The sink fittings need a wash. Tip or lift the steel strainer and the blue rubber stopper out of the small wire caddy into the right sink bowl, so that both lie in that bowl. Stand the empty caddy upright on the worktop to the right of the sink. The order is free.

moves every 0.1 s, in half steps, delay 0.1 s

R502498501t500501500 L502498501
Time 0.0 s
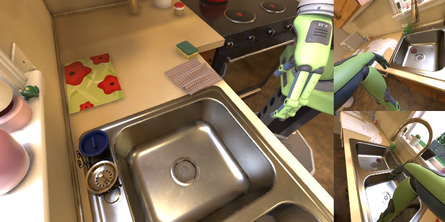C555 R569569310500600500466500406118t515472641i523610644m506610644e615476413 L645562247500600500534500594118t515527641i523390644m506390644e739470302

R488500501500504500500t500506502i500494500m500494500
R467506499499508502500t500511502i500488500m500488500
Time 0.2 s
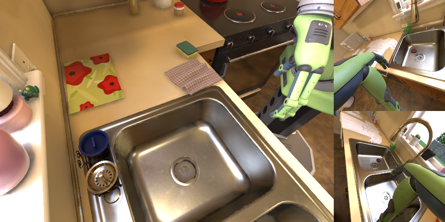C555 R569569310500600500465500406118t515473641i523610644m506610644e615476413 L645562247500600500534500594118t515527641i523390644m506390644e739470302

R438512498496514503500t500511504i500488500m500488500
R413516495496520504500t500512501i500488500m500488500
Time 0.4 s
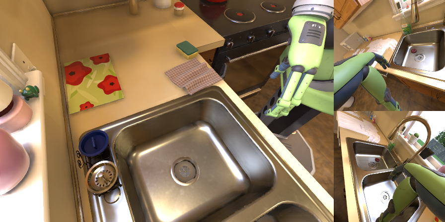C555 R565570310500600500463500407106t515480643i523601644m506602644e614475412 L645562247500600500534500594118t515527641i523390644m506390644e739470302

R393518495496526504500t500510500i500488500m500488500
R382522494496528504500t500506498i500488500m500488500
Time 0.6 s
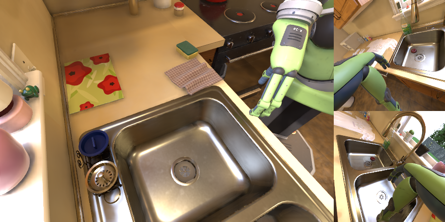C555 R556571310499600498456498410092t515488645i523595644m506595644e612474408 L645562247500600500534500594118t515527641i523390644m506390644e739470302

R376522494495530506500t500505499i500488500m500488500
R373524494495530506500t500506501i500488500m500488500
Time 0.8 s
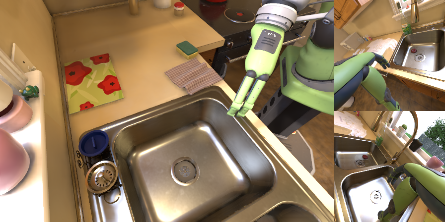C555 R545573309498600497449497414081t515491644i523587644m506587644e609473402 L645562247500600500534500594118t515527641i523390644m506390644e739470302

R373522494495530506500i500488500m500488500
R373522494495530506500t500508499i500495500m500495500
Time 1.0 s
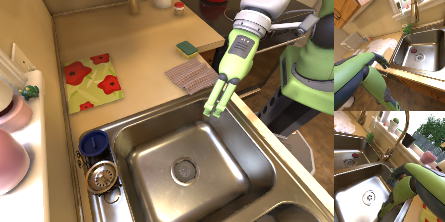C555 R533576308496600496441494420071t515493645i523579644m506580644e604472395 L645562247500600500534500594118t515527641i523390644m506390644e739470302

R373522494495530506500t500506500i500495500m500495500
R371524494496530507500t500509501
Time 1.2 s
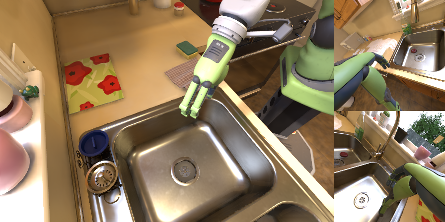C555 R521578308494600495433492426063t515498645i523575644m506575644e600473387 L645562247500600500534500594118t515527641i523390644m506390644e739470302

R371524494496530509500t500501500i500499500m500499500
R371524494494530508500t500508502i499493499m500496499
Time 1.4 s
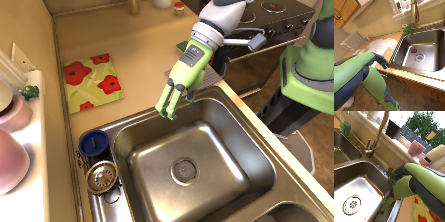C555 R509580307492600495427491432055t515503645i523573644m506573644e596473378 L645562247500600500534500594118t515527641i523390644m506390644e739470302

R373524494495530506500t499503500i500499500m500499500
R375524491495530506500t500505500
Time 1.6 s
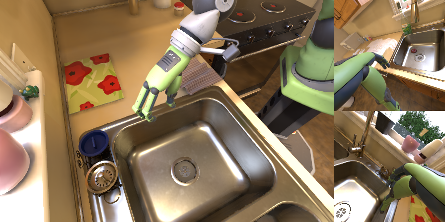C555 R497583306490599494421488440051t515505646i523570643m506572643e590476370 L645562247500600500534500594118t515527641i523390644m506390644e739470302

R377526486495528506500t500503500
R377528486495526506500t500509502i500495499m500497499
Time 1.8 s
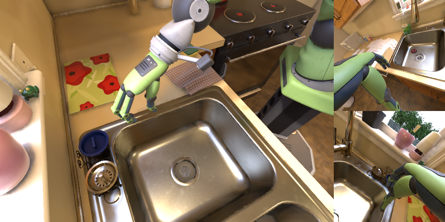C555 R485585305488599494416486448049t515508646i523571644m506572644e585480363 L645562247500600500534500594118t515527641i523390644m506390644e739470302

R384530482496522504500t500501500i500501500m500501500
R395532477497516505500m500501500
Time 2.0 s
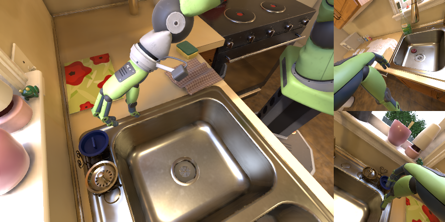C555 R474588304486599493412485455043t515512647i523569643m506571643e578485356 L645562247500600500534500594118t515527641i523390644m506390644e739470302

R419530475
R444522478498504504500
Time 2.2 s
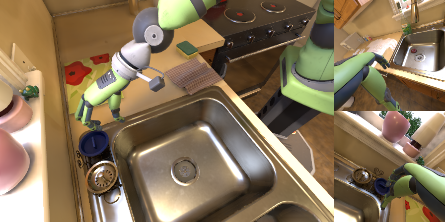C555 R464591302485599493410484459047t515510646i523571644m506572643e573491349 L645562247500600500534500594118t515527641i523390644m506390644e739470302

R469512487
R487504491
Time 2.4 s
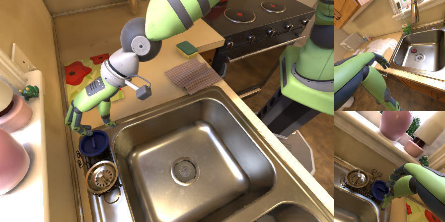C555 R459594300484599493410483460048t515509646i523572644m506572643e569496346 L645562247500600500534500594118t515527641i523390644m506390644e739470302

R497502496
R501498498
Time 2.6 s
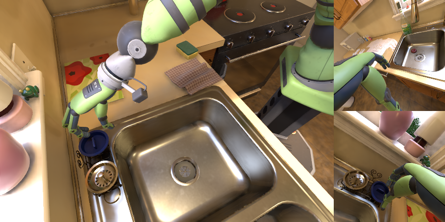C555 R458594300484599493410483460048t515509646i523572644m506572643e567498345 L645562247500600500534500594118t515527641i523390644m506390644e739470302

hold
hold
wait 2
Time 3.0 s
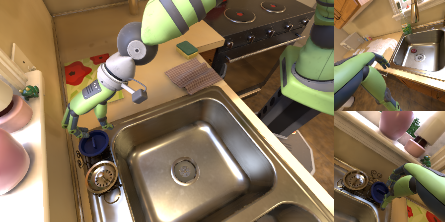C555 R458594299484598493410482460048t515509646i523572644m506572643e567498345 L645562247500600500534500594118t515527641i523390644m506390644e739470302

R504496502
R505494503
R505492503
hold
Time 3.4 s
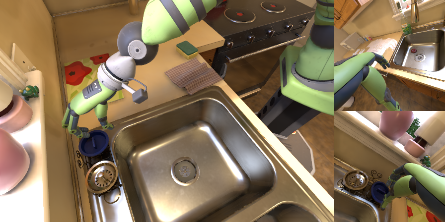C555 R458594299484598493410482460048t515509646i523572644m506572643e567498345 L645562247500600500534500594118t515527641i523390644m506390644e739470302

hold
hold
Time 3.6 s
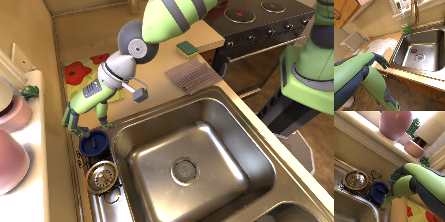C555 R458594300484598493410482460048t515509646i523572644m506572643e567498345 L645562247500600500534500594118t515527641i523390644m506390644e739470302

R494506490t500505500i500495500m500495500
R486516479
R478530473t500505500i500495500m500495500
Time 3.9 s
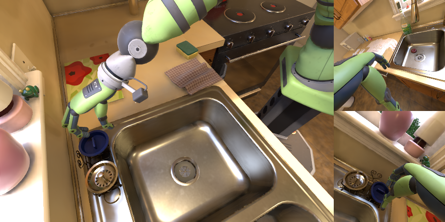C555 R457594299484598493410482460046t515510646i523571644m506571644e567498345 L645562247500600500534500594118t515527641i523390644m506390644e739470302

R479538476t500505500i500495500m500495500
R486538484t500505500i500495500m500495500
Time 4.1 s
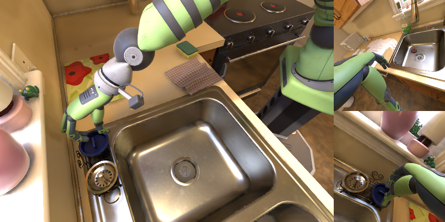C555 R455597296484598493410483460037t515515646i523567644m506567643e565502342 L645562247500600500534500594118t515527641i523390644m506390644e739470302

R494532495t500505500i500495500m500495500
Rt500505500i500495500m500495500
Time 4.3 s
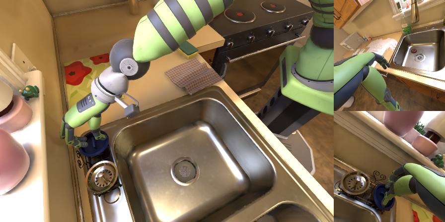C555 R453601295484599493410483460031t515518647i523564644m506564644e563505340 L645562247500600500534500594118t515527641i523390644m506390644e739470302

R502506501t499505500i500495500m500495500
Rt499505500i500495500m500495500
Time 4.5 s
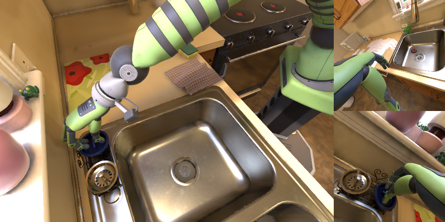C555 R453603294484598493410483460025t515521647i523561644m506561644e562506340 L645562247500600500534500594118t515527641i523390644m506390644e739470302

Rt500505500i500495500m500495500
Rt500505500i500495500m500495500
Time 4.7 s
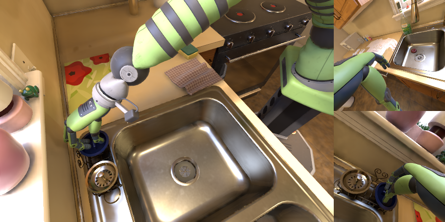C555 R453603294484598493410483460019t515524647i523558644m506558644e562507340 L645562247500600500534500594118t515527641i523390644m506390644e739470302

Rt500504500i500495500m500495500
Rt500504499i500495500m500495500
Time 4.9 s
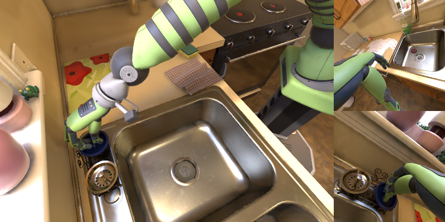C555 R453604294484598493410482460013t515527647i523555644m506555644e562507340 L645562247500600500534500594118t515527641i523390644m506390644e739470302

Rt500504499i500495500m500495500
Rt500504500i500495500m500501500
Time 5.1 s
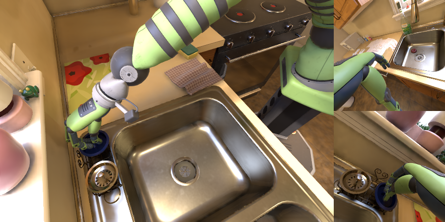C555 R453604294484598493410482460008t515529646i523552644m506552644e562507340 L645562247500600500534500594118t515527641i523390644m506390644e739470302

Ri500498499m500499499
Rt501509500i498495497m500497498
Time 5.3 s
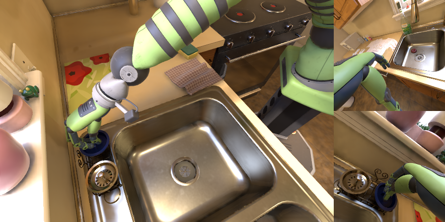C555 R453603294484598493410482460005t515531646i523550645m506551644e562507341 L645562247500600500534500594118t515527641i523390644m506390644e739470302

Rt501516499i498491495m500494498
Rt501518498i498490495m500494497
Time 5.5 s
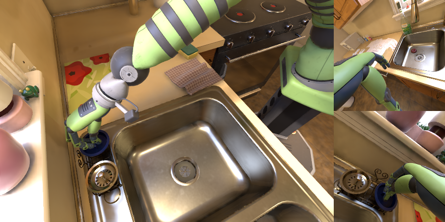C555 R453604294484598493410482460005t515531646i523550644m506552644e562507341 L645562247500600500534500594118t515527641i523390644m506390644e739470302

R504492502
R509478504
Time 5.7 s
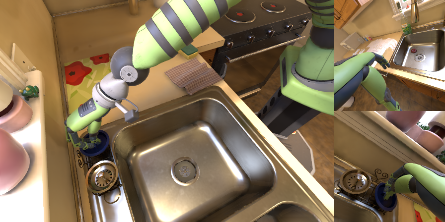C555 R453604294484598493410482460003t515532646i523549644m506551644e562507341 L645562247500600500534500594118t515527641i523390644m506390644e739470302

R521462508m499494497
R548452520t502516499
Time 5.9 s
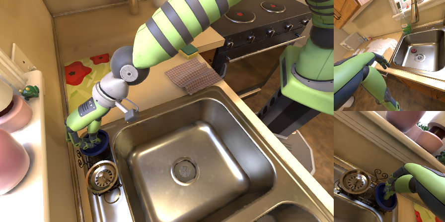C555 R453603294484598493410482460003t514533646i523549643m506552644e562506341 L645562247500600500534500594118t515527641i523390644m506390644e739470302

R580454529
R607470527
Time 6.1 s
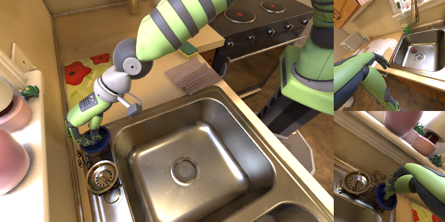C555 R456599295484598493410482460003t514533646i523549643m506552644e565502342 L645562247500600500534500594118t515527641i523390644m506390644e739470302

R623490517
R630510505501498498500
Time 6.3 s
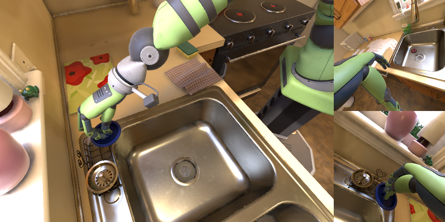C555 R465595298483598493410482460003t514533646i523549643m506552644e571494346 L645562247500600500534500594118t515527641i523390644m506390644e739470302

R627528501
R611556497501498498500
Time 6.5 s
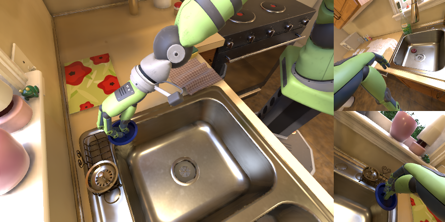C555 R477596299483598492410482460003t514533646i523549643m506552644e577488348 L645562247500600500534500594118t515527641i523390644m506390644e739470302

R589584496
R561608495
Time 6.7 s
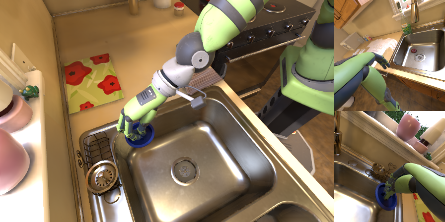C555 R488600298484598493410482459003t514533646i523549643m506552644e580485349 L645562247500600500534500594118t515527641i523390644m506390644e739470302

R541620494
R528626494
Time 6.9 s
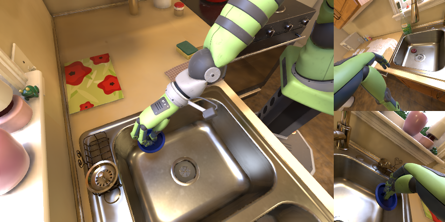C555 R494610298484598493410482459003t514533646i523549643m506552644e577488349 L645562247500600500534500594118t515527641i523390644m506390644e739470302

R521628495
R516626495
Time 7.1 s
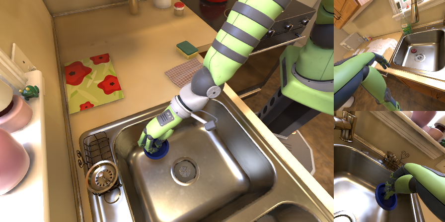C555 R496622297484599493410483459003t514533646i523549643m506552644e572493346 L645562247500600500534500594118t515527641i523390644m506390644e739470302

R513622496
R513610497
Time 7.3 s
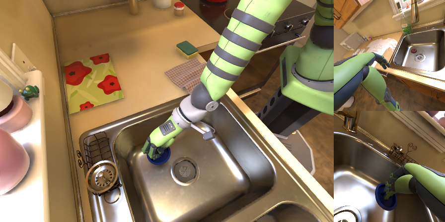C555 R498634296484599493410483459003t514533646i523549643m506552644e566501342 L645562247500600500534500594118t515527641i523390644m506390644e739470302

R510592498t503516499m500493497
R507570499
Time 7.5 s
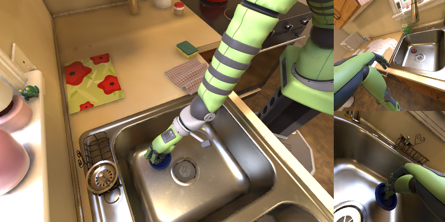C555 R499644296484599493410483459003t514533646i523549643m506552644e561508338 L645562247500600500534500594118t515527641i523390644m506390644e739470302

R504548500
R504526502
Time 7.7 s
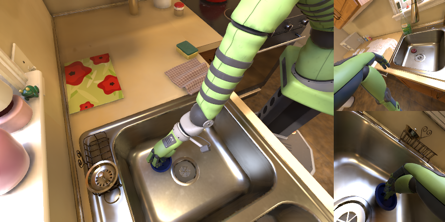C555 R499652296484599493410483459002t515533647i523549643m506551644e558514336 L645562247500600500534500594118t515527641i523390644m506390644e739470302

hold
hold
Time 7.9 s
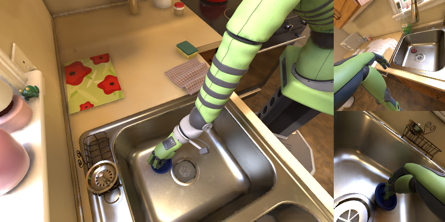C555 R499655296484599493410483459002t515533647i523549643m506551644e557517335 L645562247500600500534500594118t515527641i523390644m506390644e739470302

hold
R502496501t502512499i498493497m500495498
R502494501t501504500i499498499m500498499
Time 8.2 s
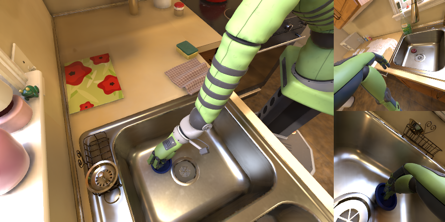C555 R499656296484599493410483459002t515533647i523549643m506551644e557517335 L645562247500600500534500594118t515527641i523390644m506390644e739470302

R502492501t500499500i500501500m500501500
R502488501t500499500i500501500
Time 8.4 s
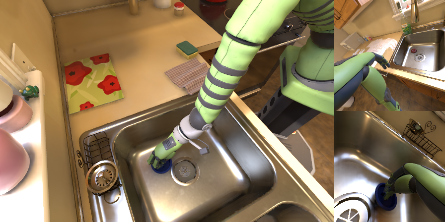C555 R499656296484598493410483459003t515532647i523550644m506552644e557517335 L645562247500600500534500594118t515527641i523390644m506390644e739470302

R500472500t500498500i500501500m500502500
R499452497t500498501i500502500m500503500
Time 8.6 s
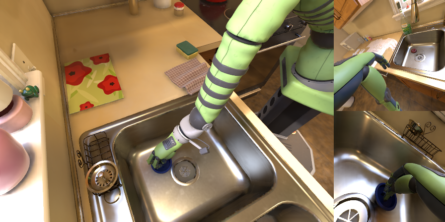C555 R499655296484598493410483459006t515531647i523551644m506553644e557516336 L645562247500600500534500594118t515527641i523390644m506390644e739470302

R497424496t500494501i500507500m500506500
R498404495t500488500i500512500m500510500
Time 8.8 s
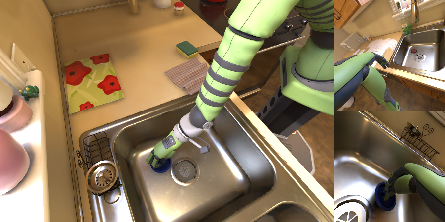C555 R499651296484598493410483459008t515530647i523552644m506554644e559514336 L645562247500600500534500594118t515527641i523390644m506390644e739470302

R496386496t500483499i500516500m500514500
R495378493t500485499i500514500m500514500
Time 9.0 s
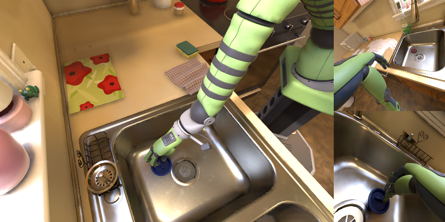C555 R498643295484598493410483459018t515525647i523558644m506559644e562508338 L645562247500600500534500594118t515527641i523390644m506390644e739470302

R494374495t500490499
R493374492
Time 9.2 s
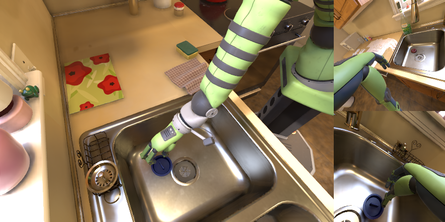C555 R498632295484598493410482459039t515514647i523568644m506568644e567500341 L645562247500600500534500594118t515527641i523390644m506390644e739470302

R489374490
R482376487
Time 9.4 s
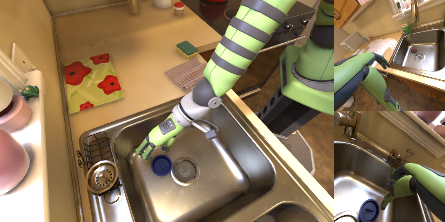C555 R497621294484598493410483459047t515510646i523572644m506573644e573493343 L645562247500600500534500594118t515527641i523390644m506390644e739470302

R471380481
R458390472
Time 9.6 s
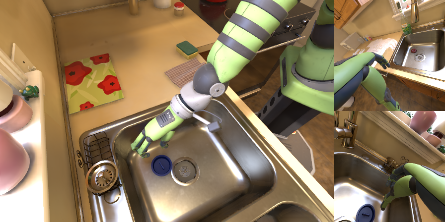C555 R495610293484598493410483459048t515510646i523572644m506573644e579488345 L645562247500600500534500594118t515527641i523390644m506390644e739470302

R437412460499500502500
R420438449
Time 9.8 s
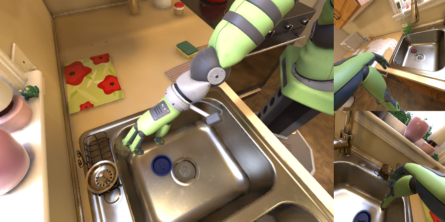C555 R492600290484599493410483459048t515510646i523572644m506573644e583485343 L645562247500600500534500594118t515527641i523390644m506390644e739470302

R414464448
R420482453501498503500
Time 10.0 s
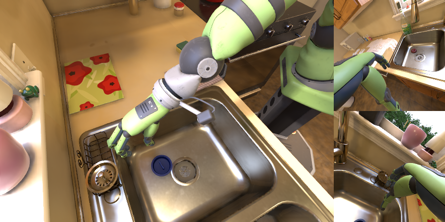C555 R485593286484598492410482459048t515510646i523572644m506573644e584487337 L645562247500600500534500594118t515527641i523390644m506390644e739470302

R439492465
R459494475498500504500
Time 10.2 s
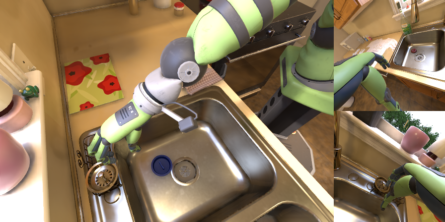C555 R477592281484598493411482459048t515510646i523572644m506573644e582492332 L645562247500600500534500594118t515527641i523390644m506390644e739470302

R478496487
R489496495
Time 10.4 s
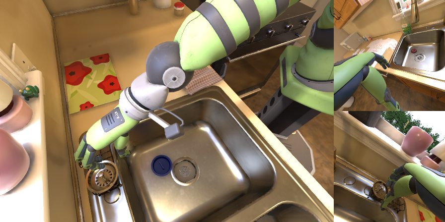C555 R472592278484598493411482458048t515510646i523572644m506573644e580495329 L645562247500600500534500594118t515527641i523390644m506390644e739470302

hold
hold
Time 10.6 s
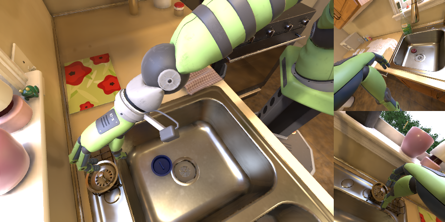C555 R470591278483598492411481459048t515510646i523572644m506573644e579496328 L645562247500600500534500594118t515527641i523390644m506390644e739470302

hold
R491508491t500503500i500497500m500496500
R477520479t500505501i500495500m500494500
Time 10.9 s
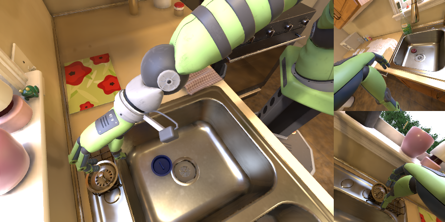C555 R470591278483598492411481459048t515510646i523572644m506573644e579496328 L645562247500600500534500594118t515527641i523390644m506390644e739470302

R468536470i500495500
R467544472499500502500t500505500i500495500m500494500
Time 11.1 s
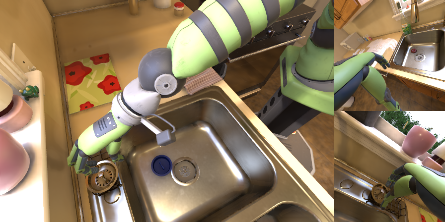C555 R468593276483598492411481459042t515512646i523569644m506569644e577499327 L645562247500600500534500594118t515527641i523390644m506390644e739470302

R477544479i500495500m500494500
R489536490t500503500i500495500m500494500
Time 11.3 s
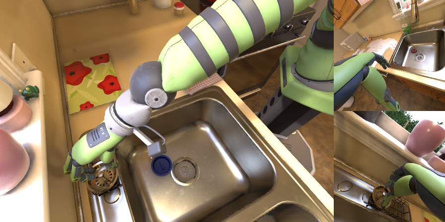C555 R465597273483598492411481459037t515515647i523566644m506566644e574504324 L645562247500600500534500594118t515527641i523390644m506390644e739470302

R498520499t500505500i500495500m500494500
R502506501t500505500i500495500m500494500
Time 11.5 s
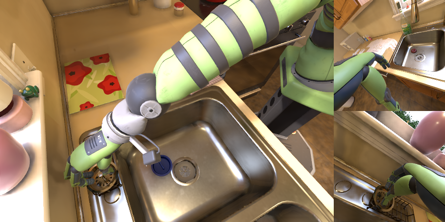C555 R463601272482598492411481459031t515517647i523563644m506562644e572507323 L645562247500600500534500594118t515527641i523390644m506390644e739470302

Ri500495500m500494500
Rt500505500i500494500m500494500
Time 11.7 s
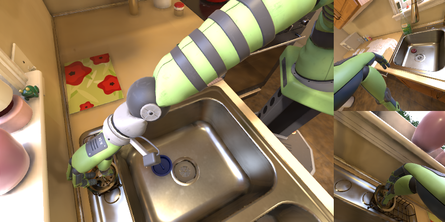C555 R463603272482598492411480459024t515520647i523560644m506559644e571507323 L645562247500600500534500594118t515527641i523390644m506390644e739470302

Rt500505500i500494500m500494500
Rt500505500i500494500m500494500
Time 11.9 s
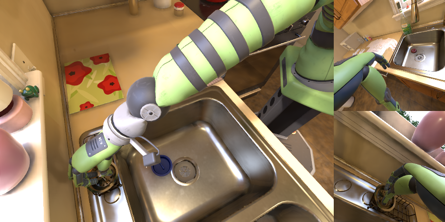C555 R463603272482598492411480459019t515522647i523557644m506555644e571507323 L645562247500600500534500594118t515527641i523390644m506390644e739470302

Rt500505500i500494500m500499499
Rt500499500i500494500
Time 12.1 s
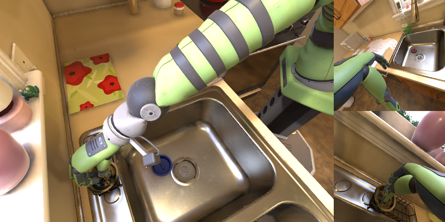C555 R463603272482598492411480459013t515525647i524553644m506552645e571507323 L645562247500600500534500594118t515527641i523390644m506390644e739470302

Rt500499500i500494500
Rt500503500i499498499m500497499
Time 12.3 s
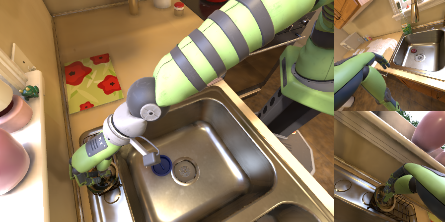C555 R463603272482598492411480459011t515525647i524550644m506553644e571507323 L645562247500600500534500594118t515527641i523390644m506390644e739470302

Rt501509500i498498498m500496499
R504494502t501511500i498498498m500496499
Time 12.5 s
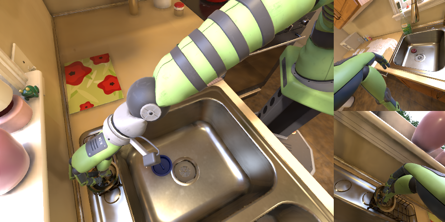C555 R463603272482598492411480459011t515524647i524547645m506552644e571507323 L645562247500600500534500594118t515527641i523390644m506390644e739470302

R509480504i499496498m500496499
R521462508m500495498
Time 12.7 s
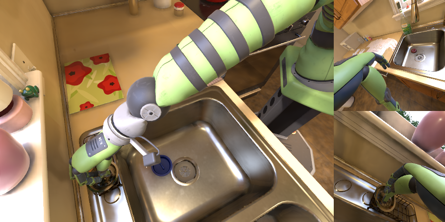C555 R463603272482598492411480459009t515526646i523548644m506552644e571507323 L645562247500600500534500594118t515527641i523390644m506390644e739470302

R547452522t500508500
R577454530
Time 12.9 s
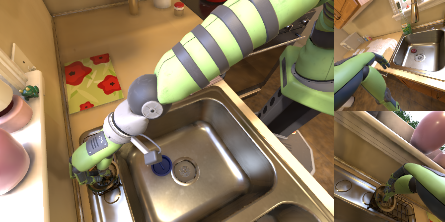C555 R464600272482598492411480459008t515527647i523548643m506552644e573505324 L645562247500600500534500594118t515527641i523390644m506390644e739470302

R606472526t500509500
R622488516t500510500m499494497
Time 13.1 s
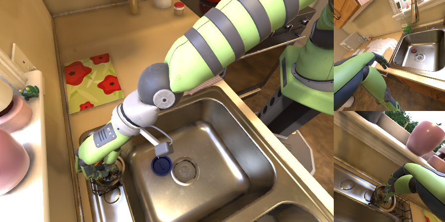C555 R470596275482598491411480459008t515527647i523547643m506552644e577499327 L645562247500600500534500594118t515527641i523390644m506390644e739470302

R631508503t500511500i499496498
R627522497t501512500i499495498m500493497
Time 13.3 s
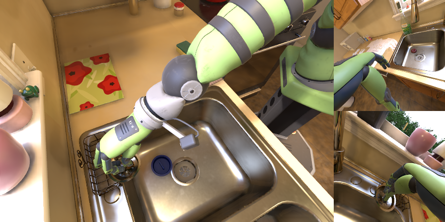C555 R481594276482598491411479459007t515527647i523547643m506552644e583492329 L645562247500600500534500594118t515527641i523390644m506390644e739470302

R614550495m500492497
R595576494501498498500
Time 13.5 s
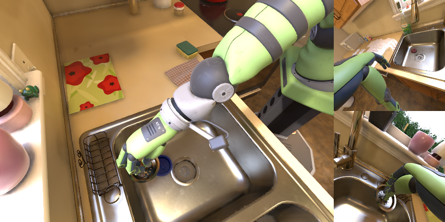C555 R493596276482598491411479459006t515528647i523547643m506552644e589487330 L645562247500600500534500594118t515527641i523390644m506390644e739470302

R570602495t500511499m500492496
R546616494
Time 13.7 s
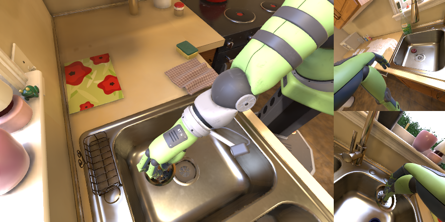C555 R502603275482598491411480459006t515528647i523546643m506552645e591487330 L645562247500600500534500594118t515527641i523390644m506390644e739470302

R530624493
R521626493
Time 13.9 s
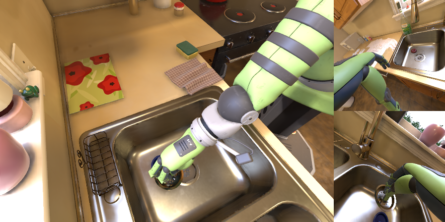C555 R506613274482598491411480458006t515528646i523546643m506552645e587490328 L645562247500600500534500594118t515527641i523390644m506390644e739470302

R518626496500500500500
R516622495i499498499m499492496e447584458
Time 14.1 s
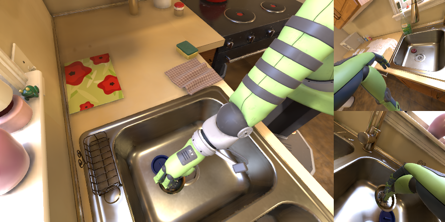C555 R508625273482598492411480458006t515528646i523546643m506552645e582497324 L645562247500600500534500594118t515527641i523390644m506390644e739470302

R513608496
R510590498
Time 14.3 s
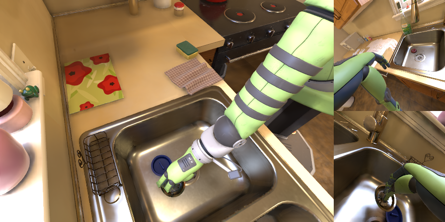C555 R510637273482598492411481458006t515528646i523546643m506552645e577504320 L645562247500600500534500594118t515527641i523390644m506390644e739470302

R507566499
R504548500
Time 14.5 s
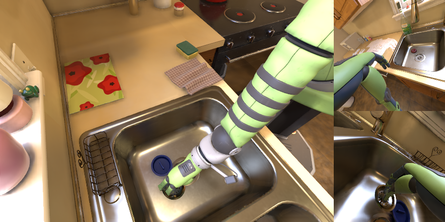C555 R510646273482598492411481458006t515528646i523546643m505552645e574511317 L645562247500600500534500594118t515527641i523390644m506390644e739470302

R504526502
hold
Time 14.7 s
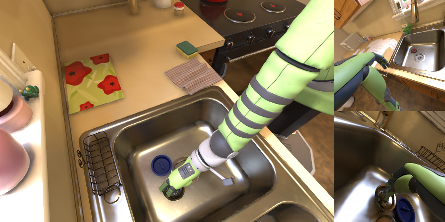C555 R511651272482598492411481458006t515528646i523546643m505552645e572515315 L645562247500600500534500594118t515527641i523390644m506390644e739470302

R502498501
hold
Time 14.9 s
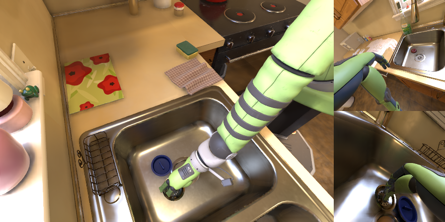C555 R511653272482598492411481458006t515528646i523546643m505552645e571516315 L645562247500600500534500594118t515527641i523390644m506390644e739470302

Rt499511500m500491495
hold
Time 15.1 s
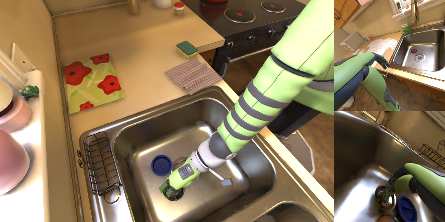C555 R511653272482598492411481458006t515528646i523546643m505552645e571516315 L645562247500600500534500594118t515527641i523390644m506390644e739470302

hold
Rt500506500i500499500m500496498
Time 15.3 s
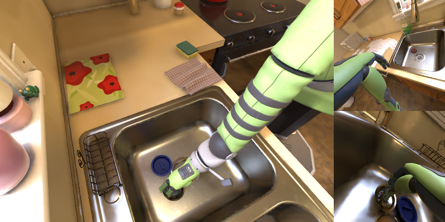C555 R511653272482598492411481458006t515528647i523546643m505552644e571516315 L645562247500600500534500594118t515527641i523390644m506390644e739470302

R502494501t501500500i500501500m500500501
R502492501t500499500m500501500
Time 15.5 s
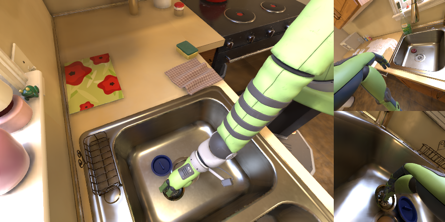C555 R511653272482598492411481458007t515528647i523547643m505552644e571516315 L645562247500600500534500594118t515527641i523390644m506390644e739470302

R502488501t500498500i500502500m500501500
R500472504t500497500i500504500m500503499
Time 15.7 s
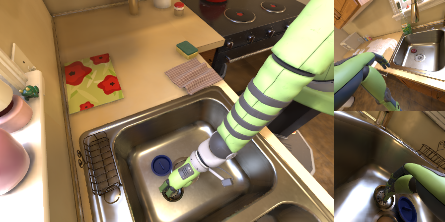C555 R511652272482598492411480458008t515527647i523547643m505552645e571516315 L645562247500600500534500594118t515527641i523390644m506390644e739470302

R496454509t500493500i500512501m500508500
R489428513t500488500i500516501m500513500
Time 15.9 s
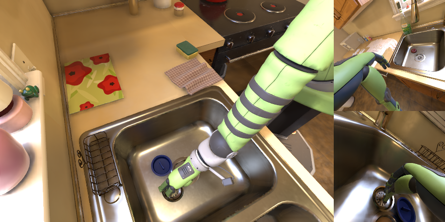C555 R510650273482598492411480458012t515525647i523550643m505554644e572515315 L645562247500600500534500594118t515527641i523390644m506390644e739470302

R486408515t500484500i500519501m500516500
R483390516t500488499i500514500m501512499
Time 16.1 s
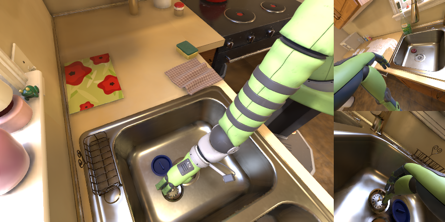C555 R509643274482598492411480458029t515518647i523561644m505563644e573510318 L645562247500600500534500594118t515527641i523390644m506390644e739470302

R482382518
R481378520t500498500
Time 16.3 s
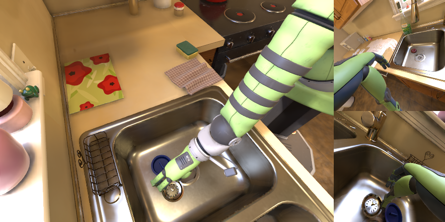C555 R507633275482598491411480458046t515510646i523570644m506571644e576504322 L645562247500600500534500594118t515527641i523390644m506390644e739470302

R479378519m500501500
R477380520499500502500
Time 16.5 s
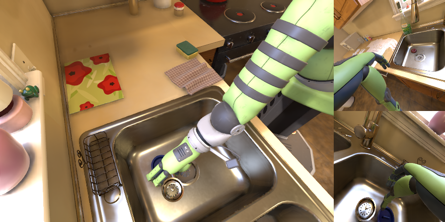C555 R505622277482598491411480458048t515509646i523572644m506572643e579497327 L645562247500600500534500594118t515527641i523390644m506390644e739470302

R469382522498500504500
R455390527496500507500
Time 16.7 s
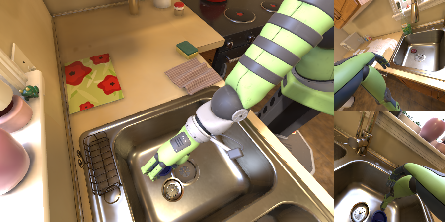C555 R503612279482598491411480458048t515509646i523572644m506572643e583491332 L645562247500600500534500594118t515527641i523390644m506390644e739470302

R438402529496502509500
R419432531495502515500
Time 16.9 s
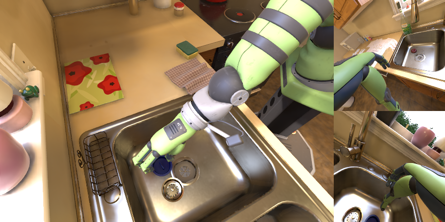C555 R498602281480597490412477458048t515509646i523572644m506572643e586486336 L645562247500600500534500594118t515527641i523390644m506390644e739470302

R405460533493502519500
R402486531490500520500
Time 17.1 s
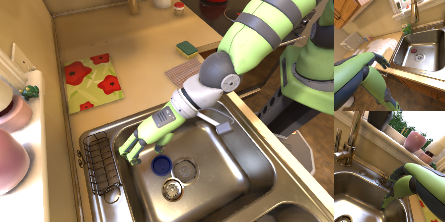C555 R490596284475596489413472459048t515509646i523572644m506572643e586485340 L645562247500600500534500594118t515527641i523390644m506390644e739470302

R412498528490500520500
R435504519492500516500
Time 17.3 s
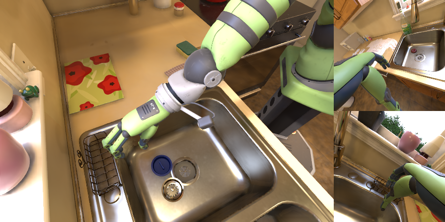C555 R481595286469594486415466460048t515509646i523572644m506572643e581487343 L645562247500600500534500594118t515527641i523390644m506390644e739470302

R458502512494500513500
R477500506
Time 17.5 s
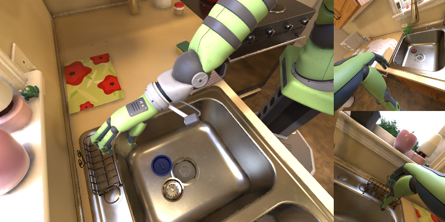C555 R474596288465592484416461461048t515509646i523572644m506572643e576490346 L645562247500600500534500594118t515527641i523390644m506390644e739470302

R488498505
hold
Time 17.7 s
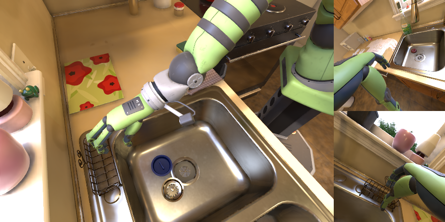C555 R472596288463591483417459462048t515509646i523572644m506572643e574491346 L645562247500600500534500594118t515527641i523390644m506390644e739470302

hold
hold
R495514493t500501500i500497500m500498500
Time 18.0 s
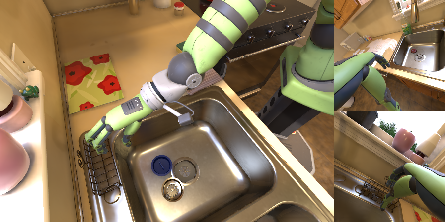C555 R472596288463591483417459462048t515509646i523572644m506572643e573492346 L645562247500600500534500594118t515527641i523390644m506390644e739470302

R485530486t500504500i500495500m500495500
R478550478500502500500
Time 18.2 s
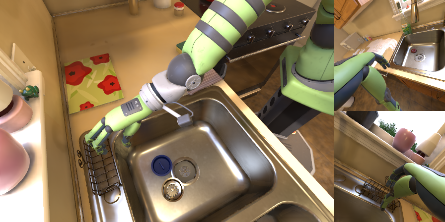C555 R471597288463591483417459462047t515509646i523571644m506571643e573492346 L645562247500600500534500594118t515527641i523390644m506390644e739470302

R476556477t500504500i500495500m500495500
R484552483t500504500i500495500m500495500
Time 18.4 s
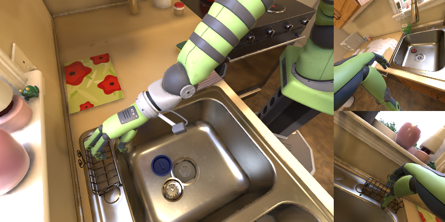C555 R468602286463591483417460462040t515512646i523567644m506568643e570496343 L645562247500600500534500594118t515527641i523390644m506390644e739470302

R490540493t500504500i500495500m500495500
R498522499t500505500i500495500m500495500
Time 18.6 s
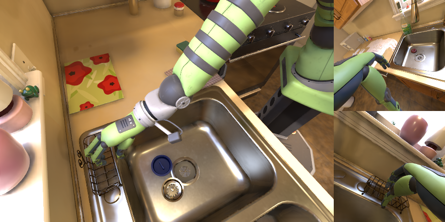C555 R467607284463591483417459462035t515515647i523564644m506565643e568500340 L645562247500600500534500594118t515527641i523390644m506390644e739470302

Rt500505500i500495500m500495500
Rt500505500i500495500m500495500
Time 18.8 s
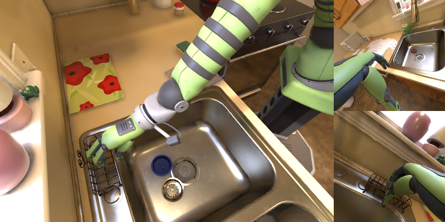C555 R466610284463591483417459462029t515517647i523561644m506562643e566502339 L645562247500600500534500594118t515527641i523390644m506390644e739470302

Rt500505500i500495500m500495500
Rt500505500i500495500m500495500
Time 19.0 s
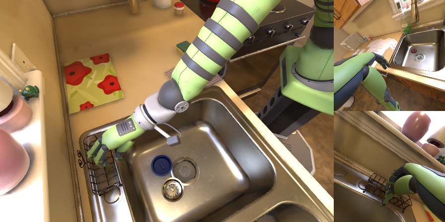C555 R466610284463591483417459462023t515521647i523558644m506558644e566502339 L645562247500600500534500594118t515527641i523390644m506390644e739470302

Rt500505500i500495500m500495500
Rt500505500i500495500m500495500
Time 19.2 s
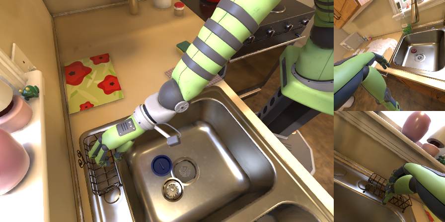C555 R466610284463591483417459462017t515523647i523555644m506555644e566502339 L645562247500600500534500594118t515527641i523390644m506390644e739470302

Rt500505500i500495500m500495500
Rt500505500i500495500m500495500
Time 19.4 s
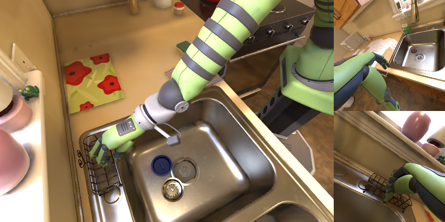C555 R466610284463591483417459462011t515526647i523552644m506552644e566502339 L645562247500600500534500594118t515527641i523390644m506390644e739470302

Rt500504500i500495500m500495500
Rt500504499i500495500m500495500
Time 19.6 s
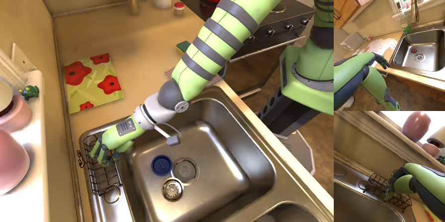C555 R466610284463591483417459462005t515529647i523549644m506549644e566502339 L645562247500600500534500594118t515527641i523390644m506390644e739470302

Rt500499500i500499500m500499500
Rt500504500i499498498m500500499
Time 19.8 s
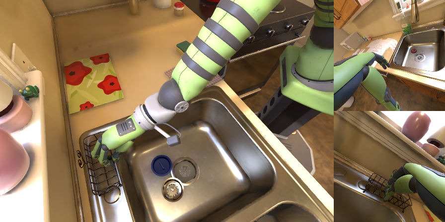C555 R466610284463591483417459462002t515530646i523547644m506547644e566502339 L645562247500600500534500594118t515527641i523390644m506390644e739470302

Rt500508500i499496497m500499498
Rt501512500i499494497m500497498
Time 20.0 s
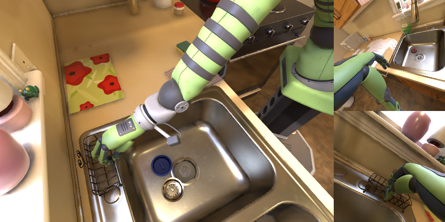C555 R466610284463591483417459462002t515530646i523547644m506548644e566502339 L645562247500600500534500594118t515527641i523390644m506390644e739470302

R504494502
R509478504t501510499i498493497m500495498
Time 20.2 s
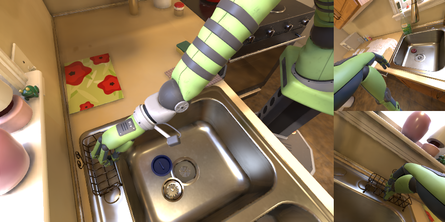C555 R466610284463591483417459462000t515533647i523546643m506548643e566502339 L645562247500600500534500594118t515527641i523390644m506390644e739470302

R516458513
R527444536
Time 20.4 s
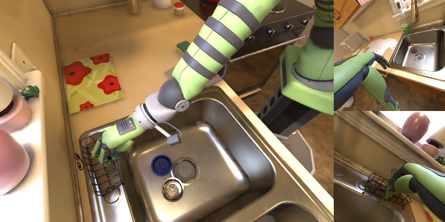C555 R467608284463591483417459462000t515533647i523546643m507548644e566502339 L645562247500600500534500594118t515527641i523390644m506390644e739470302

R535444564
R537460595
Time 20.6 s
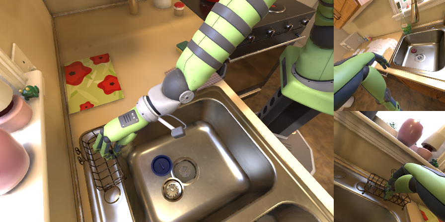C555 R469603288463591483417459462000t515533646i522546643m507547644e569498342 L645562247500600500534500594118t515527641i523390644m506390644e739470302

R536478616500502500500
R535492627
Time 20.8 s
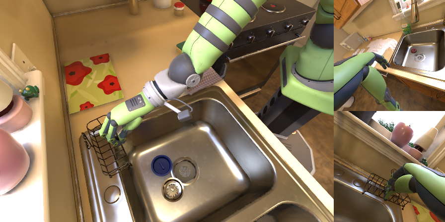C555 R473600297462591483417459463000t515533646i522546643m507547644e571493349 L645562247500600500534500594118t515527641i523390644m506390644e739470302

R534496629
R536498630
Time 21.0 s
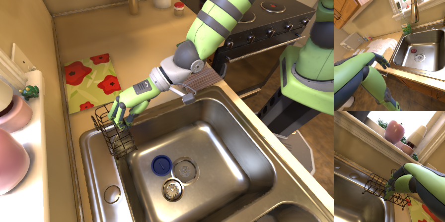C555 R476599308462591484417459463000t515533646i522546643m507547644e573489356 L645562247500600500534500594118t515527641i523390644m506390644e739470302

R536498630499502502500
R536496630
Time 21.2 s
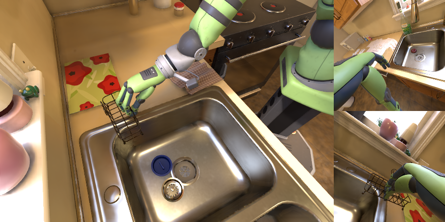C555 R479599320462591484417459463000t515533646i522546643m507547644e575486363 L645562247500600500534500594118t515527641i523390644m506390644e739470302

R534496629
R534496629
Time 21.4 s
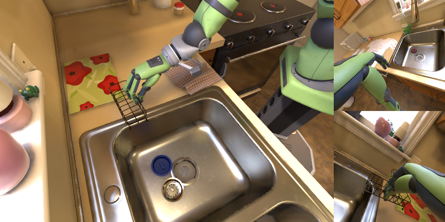C555 R482599332461591484417458464000t515533646i522546643m507547644e577484369 L645562247500600500534500594118t515527641i523390644m506390644e739470302

R536498630
R536498630500502500500
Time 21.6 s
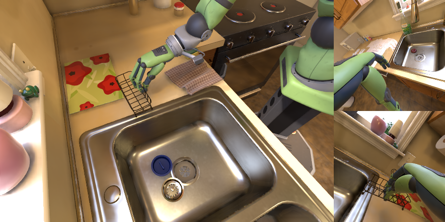C555 R485599344461591484417458464000t515533646i522546643m507547644e579483374 L645562247500600500534500594118t515527641i523390644m506390644e739470302

R534498629
R532506619
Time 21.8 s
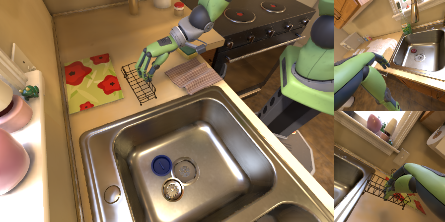C555 R488599356461591484417458465000t515533646i522546643m507547644e582481378 L645562247500600500534500594118t515527641i523390644m506390644e739470302

R528516606i499494498m499495497
R521534573
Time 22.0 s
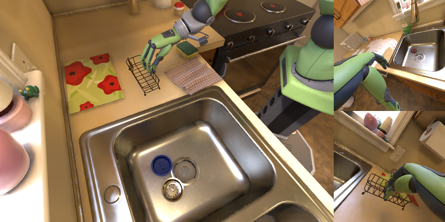C555 R491600366461591484416458465000t515533646i522546643m507547644e583481381 L645562247500600500534500594118t515527641i523390644m506390644e739470302

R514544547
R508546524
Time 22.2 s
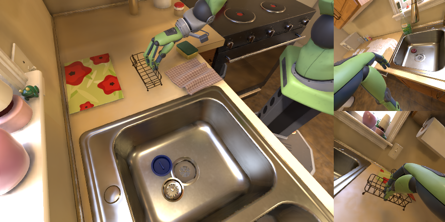C555 R492604373461591484416458465000t515533646i523546644m506547643e581482383 L645562247500600500534500594118t515527641i523390644m506390644e739470302

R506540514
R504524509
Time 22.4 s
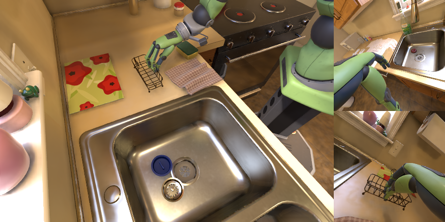C555 R493608375461591484416458465000t515533646i523546644m506547643e577484382 L645562247500600500534500594118t515527641i523390644m506390644e739470302

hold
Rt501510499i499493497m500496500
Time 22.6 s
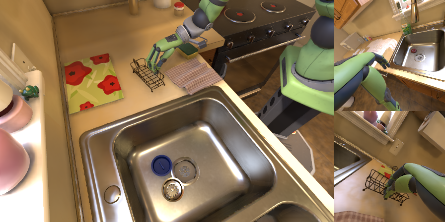C555 R493611375461591484416458465000t515535646i523544643m506545642e575486382 L645562247500600500534500594118t515527641i523390644m506390644e739470302

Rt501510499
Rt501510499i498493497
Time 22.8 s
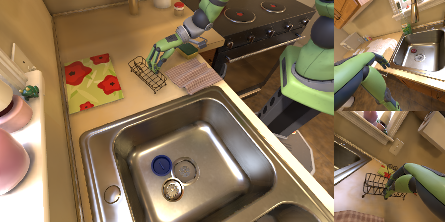C555 R493611375461591484416458465000t515536646i523543643m506544643e575487382 L645562247500600500534500594118t515527641i523390644m506390644e739470302

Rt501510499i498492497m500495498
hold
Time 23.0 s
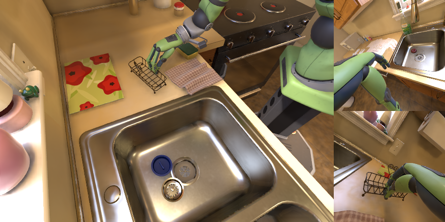C555 R493610375461591484416458465000t514537646i523543643m506543643e575487382 L645562247500600500534500594118t515527641i523390644m506390644e739470302

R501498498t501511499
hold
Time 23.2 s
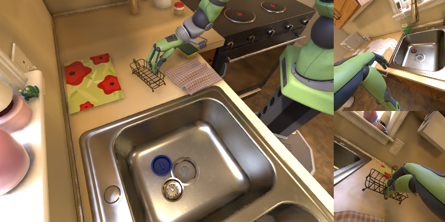C555 R493610375461591484416458465000t515537646i523542643m506543644e575486382 L645562247500600500534500594118t515527641i523390644m506390644e739470302

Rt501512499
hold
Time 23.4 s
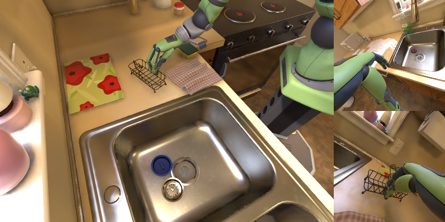C555 R493611375461591484416458465000t515537646i524541643m506544644e574487382 L645562247500600500534500594118t515527641i523390644m506390644e739470302

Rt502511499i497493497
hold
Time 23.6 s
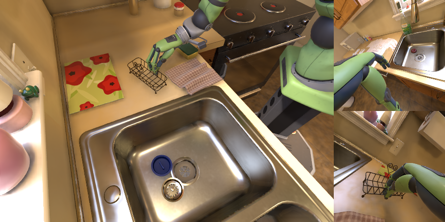C555 R493611375461591484416458465000t514537646i524542643m506544644e574487382 L645562247500600500534500594118t515527641i523390644m506390644e739470302

hold
R502500501t501506500i499495498m500497499
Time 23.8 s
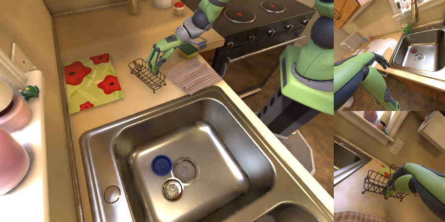C555 R493611375461591484416458465000t514537646i523543644m506544644e574487382 L645562247500600500534500594118t515527641i523390644m506390644e739470302

Rt500501500i500499500m500499500
Rt500499500i500501500m500501500
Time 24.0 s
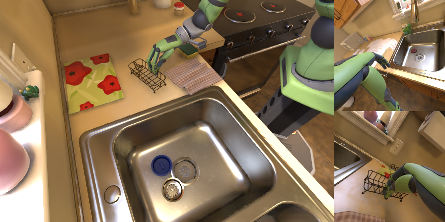C555 R493611375461591484416458465000t514537646i524543644m506544644e574487382 L645562247500600500534500594118t515527641i523390644m506390644e739470302

R504496502t500499500i500502499m500502499
R504494502t501498500i500502499m500503499
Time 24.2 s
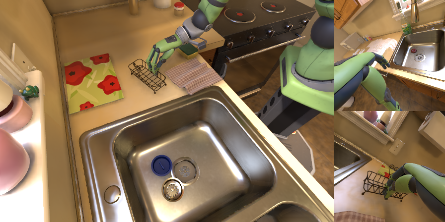C555 R493611375461591484416458465000t514536646i524544644m506544644e574487382 L645562247500600500534500594118t515527641i523390644m506390644e739470302

R504488502t501497501i500502500m500503500
R504476502t500491501i500509500m500510500
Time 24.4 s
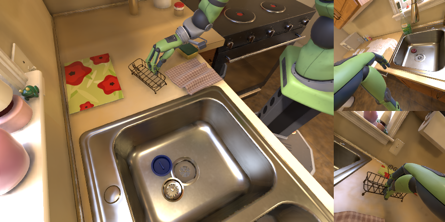C555 R493611375461591484416458465000t514535646i524546644m506547644e574487382 L645562247500600500534500594118t515527641i523390644m506390644e739470302

R506460501t500485501i501514500m500516500
R511438505t501480500i499519500m499523500
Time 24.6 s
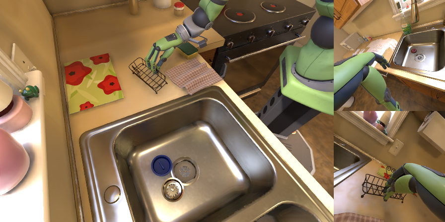C555 R493609375461591484416458465006t514530647i524550644m506552644e576486382 L645562247500600500534500594118t515527641i523390644m506390644e739470302

R519418507t501480499i499518500m499521499
R535404515i498513500m500511500
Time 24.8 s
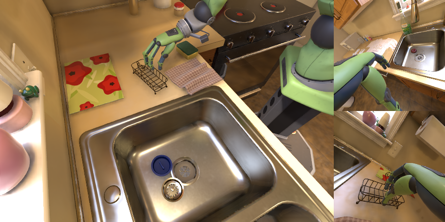C555 R494603375461591484416458465032t515517647i524562644m506567644e580483383 L645562247500600500534500594118t515527641i523390644m506390644e739470302

R549400522t500495499m500503500
R556406526i500503500m501498501
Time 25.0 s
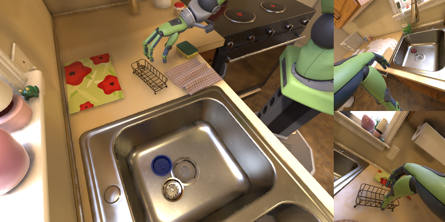C555 R497594377461591484416458465049t515508646i523571644m506574643e588478385 L645562247500600500534500594118t515527641i523390644m506390644e739470302

R553418524t500501500
R542438519m500499500
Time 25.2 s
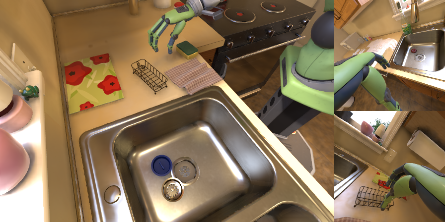C555 R502586379461591484416458465048t515509646i523572644m506573644e599473388 L645562247500600500534500594118t515527641i523390644m506390644e739470302

R531456513
R519474507
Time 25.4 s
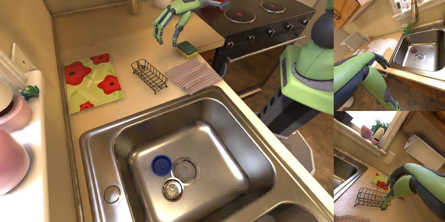C555 R506580380461591484416458465048t515509646i523572644m506572644e608470390 L645562247500600500534500594118t515527641i523390644m506390644e739470302

hold
hold
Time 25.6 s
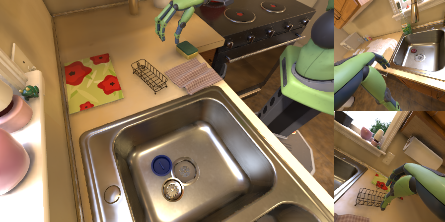C555 R507578381461591484416458465048t515509646i523572644m506572644e612469391 L645562247500600500534500594118t515527641i523390644m506390644e739470302

hold
hold
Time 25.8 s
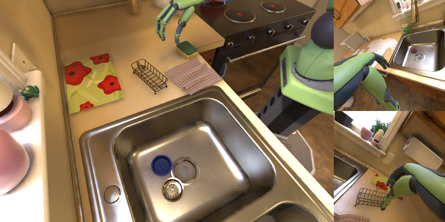C555 R507578381461591484416458465048t515509646i523572644m506572644e612469391 L645562247500600500534500594118t515527641i523390644m506390644e739470302

hold
hold
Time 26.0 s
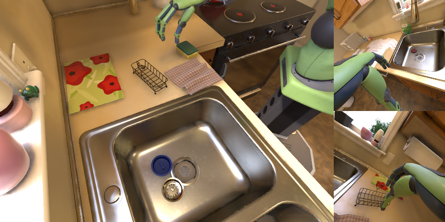C555 R507578381461591484416458465048t515509646i523572644m506572644e612469391 L645562247500600500534500594118t515527641i523390644m506390644e739470302

hold
hold
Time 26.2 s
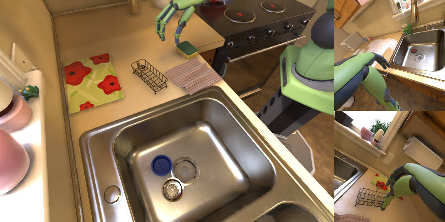C555 R507578381461591484416458465048t515509646i523572644m506572644e612469391 L645562247500600500534500594118t515527641i523390644m506390644e739470302

hold
hold
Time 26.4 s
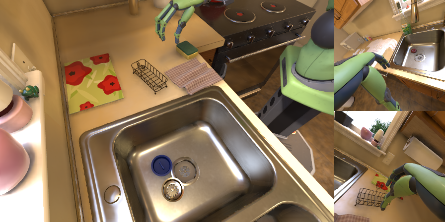C555 R507578381461591484416458465048t515509646i523572644m506572644e612469391 L645562247500600500534500594118t515527641i523390644m506390644e739470302

done
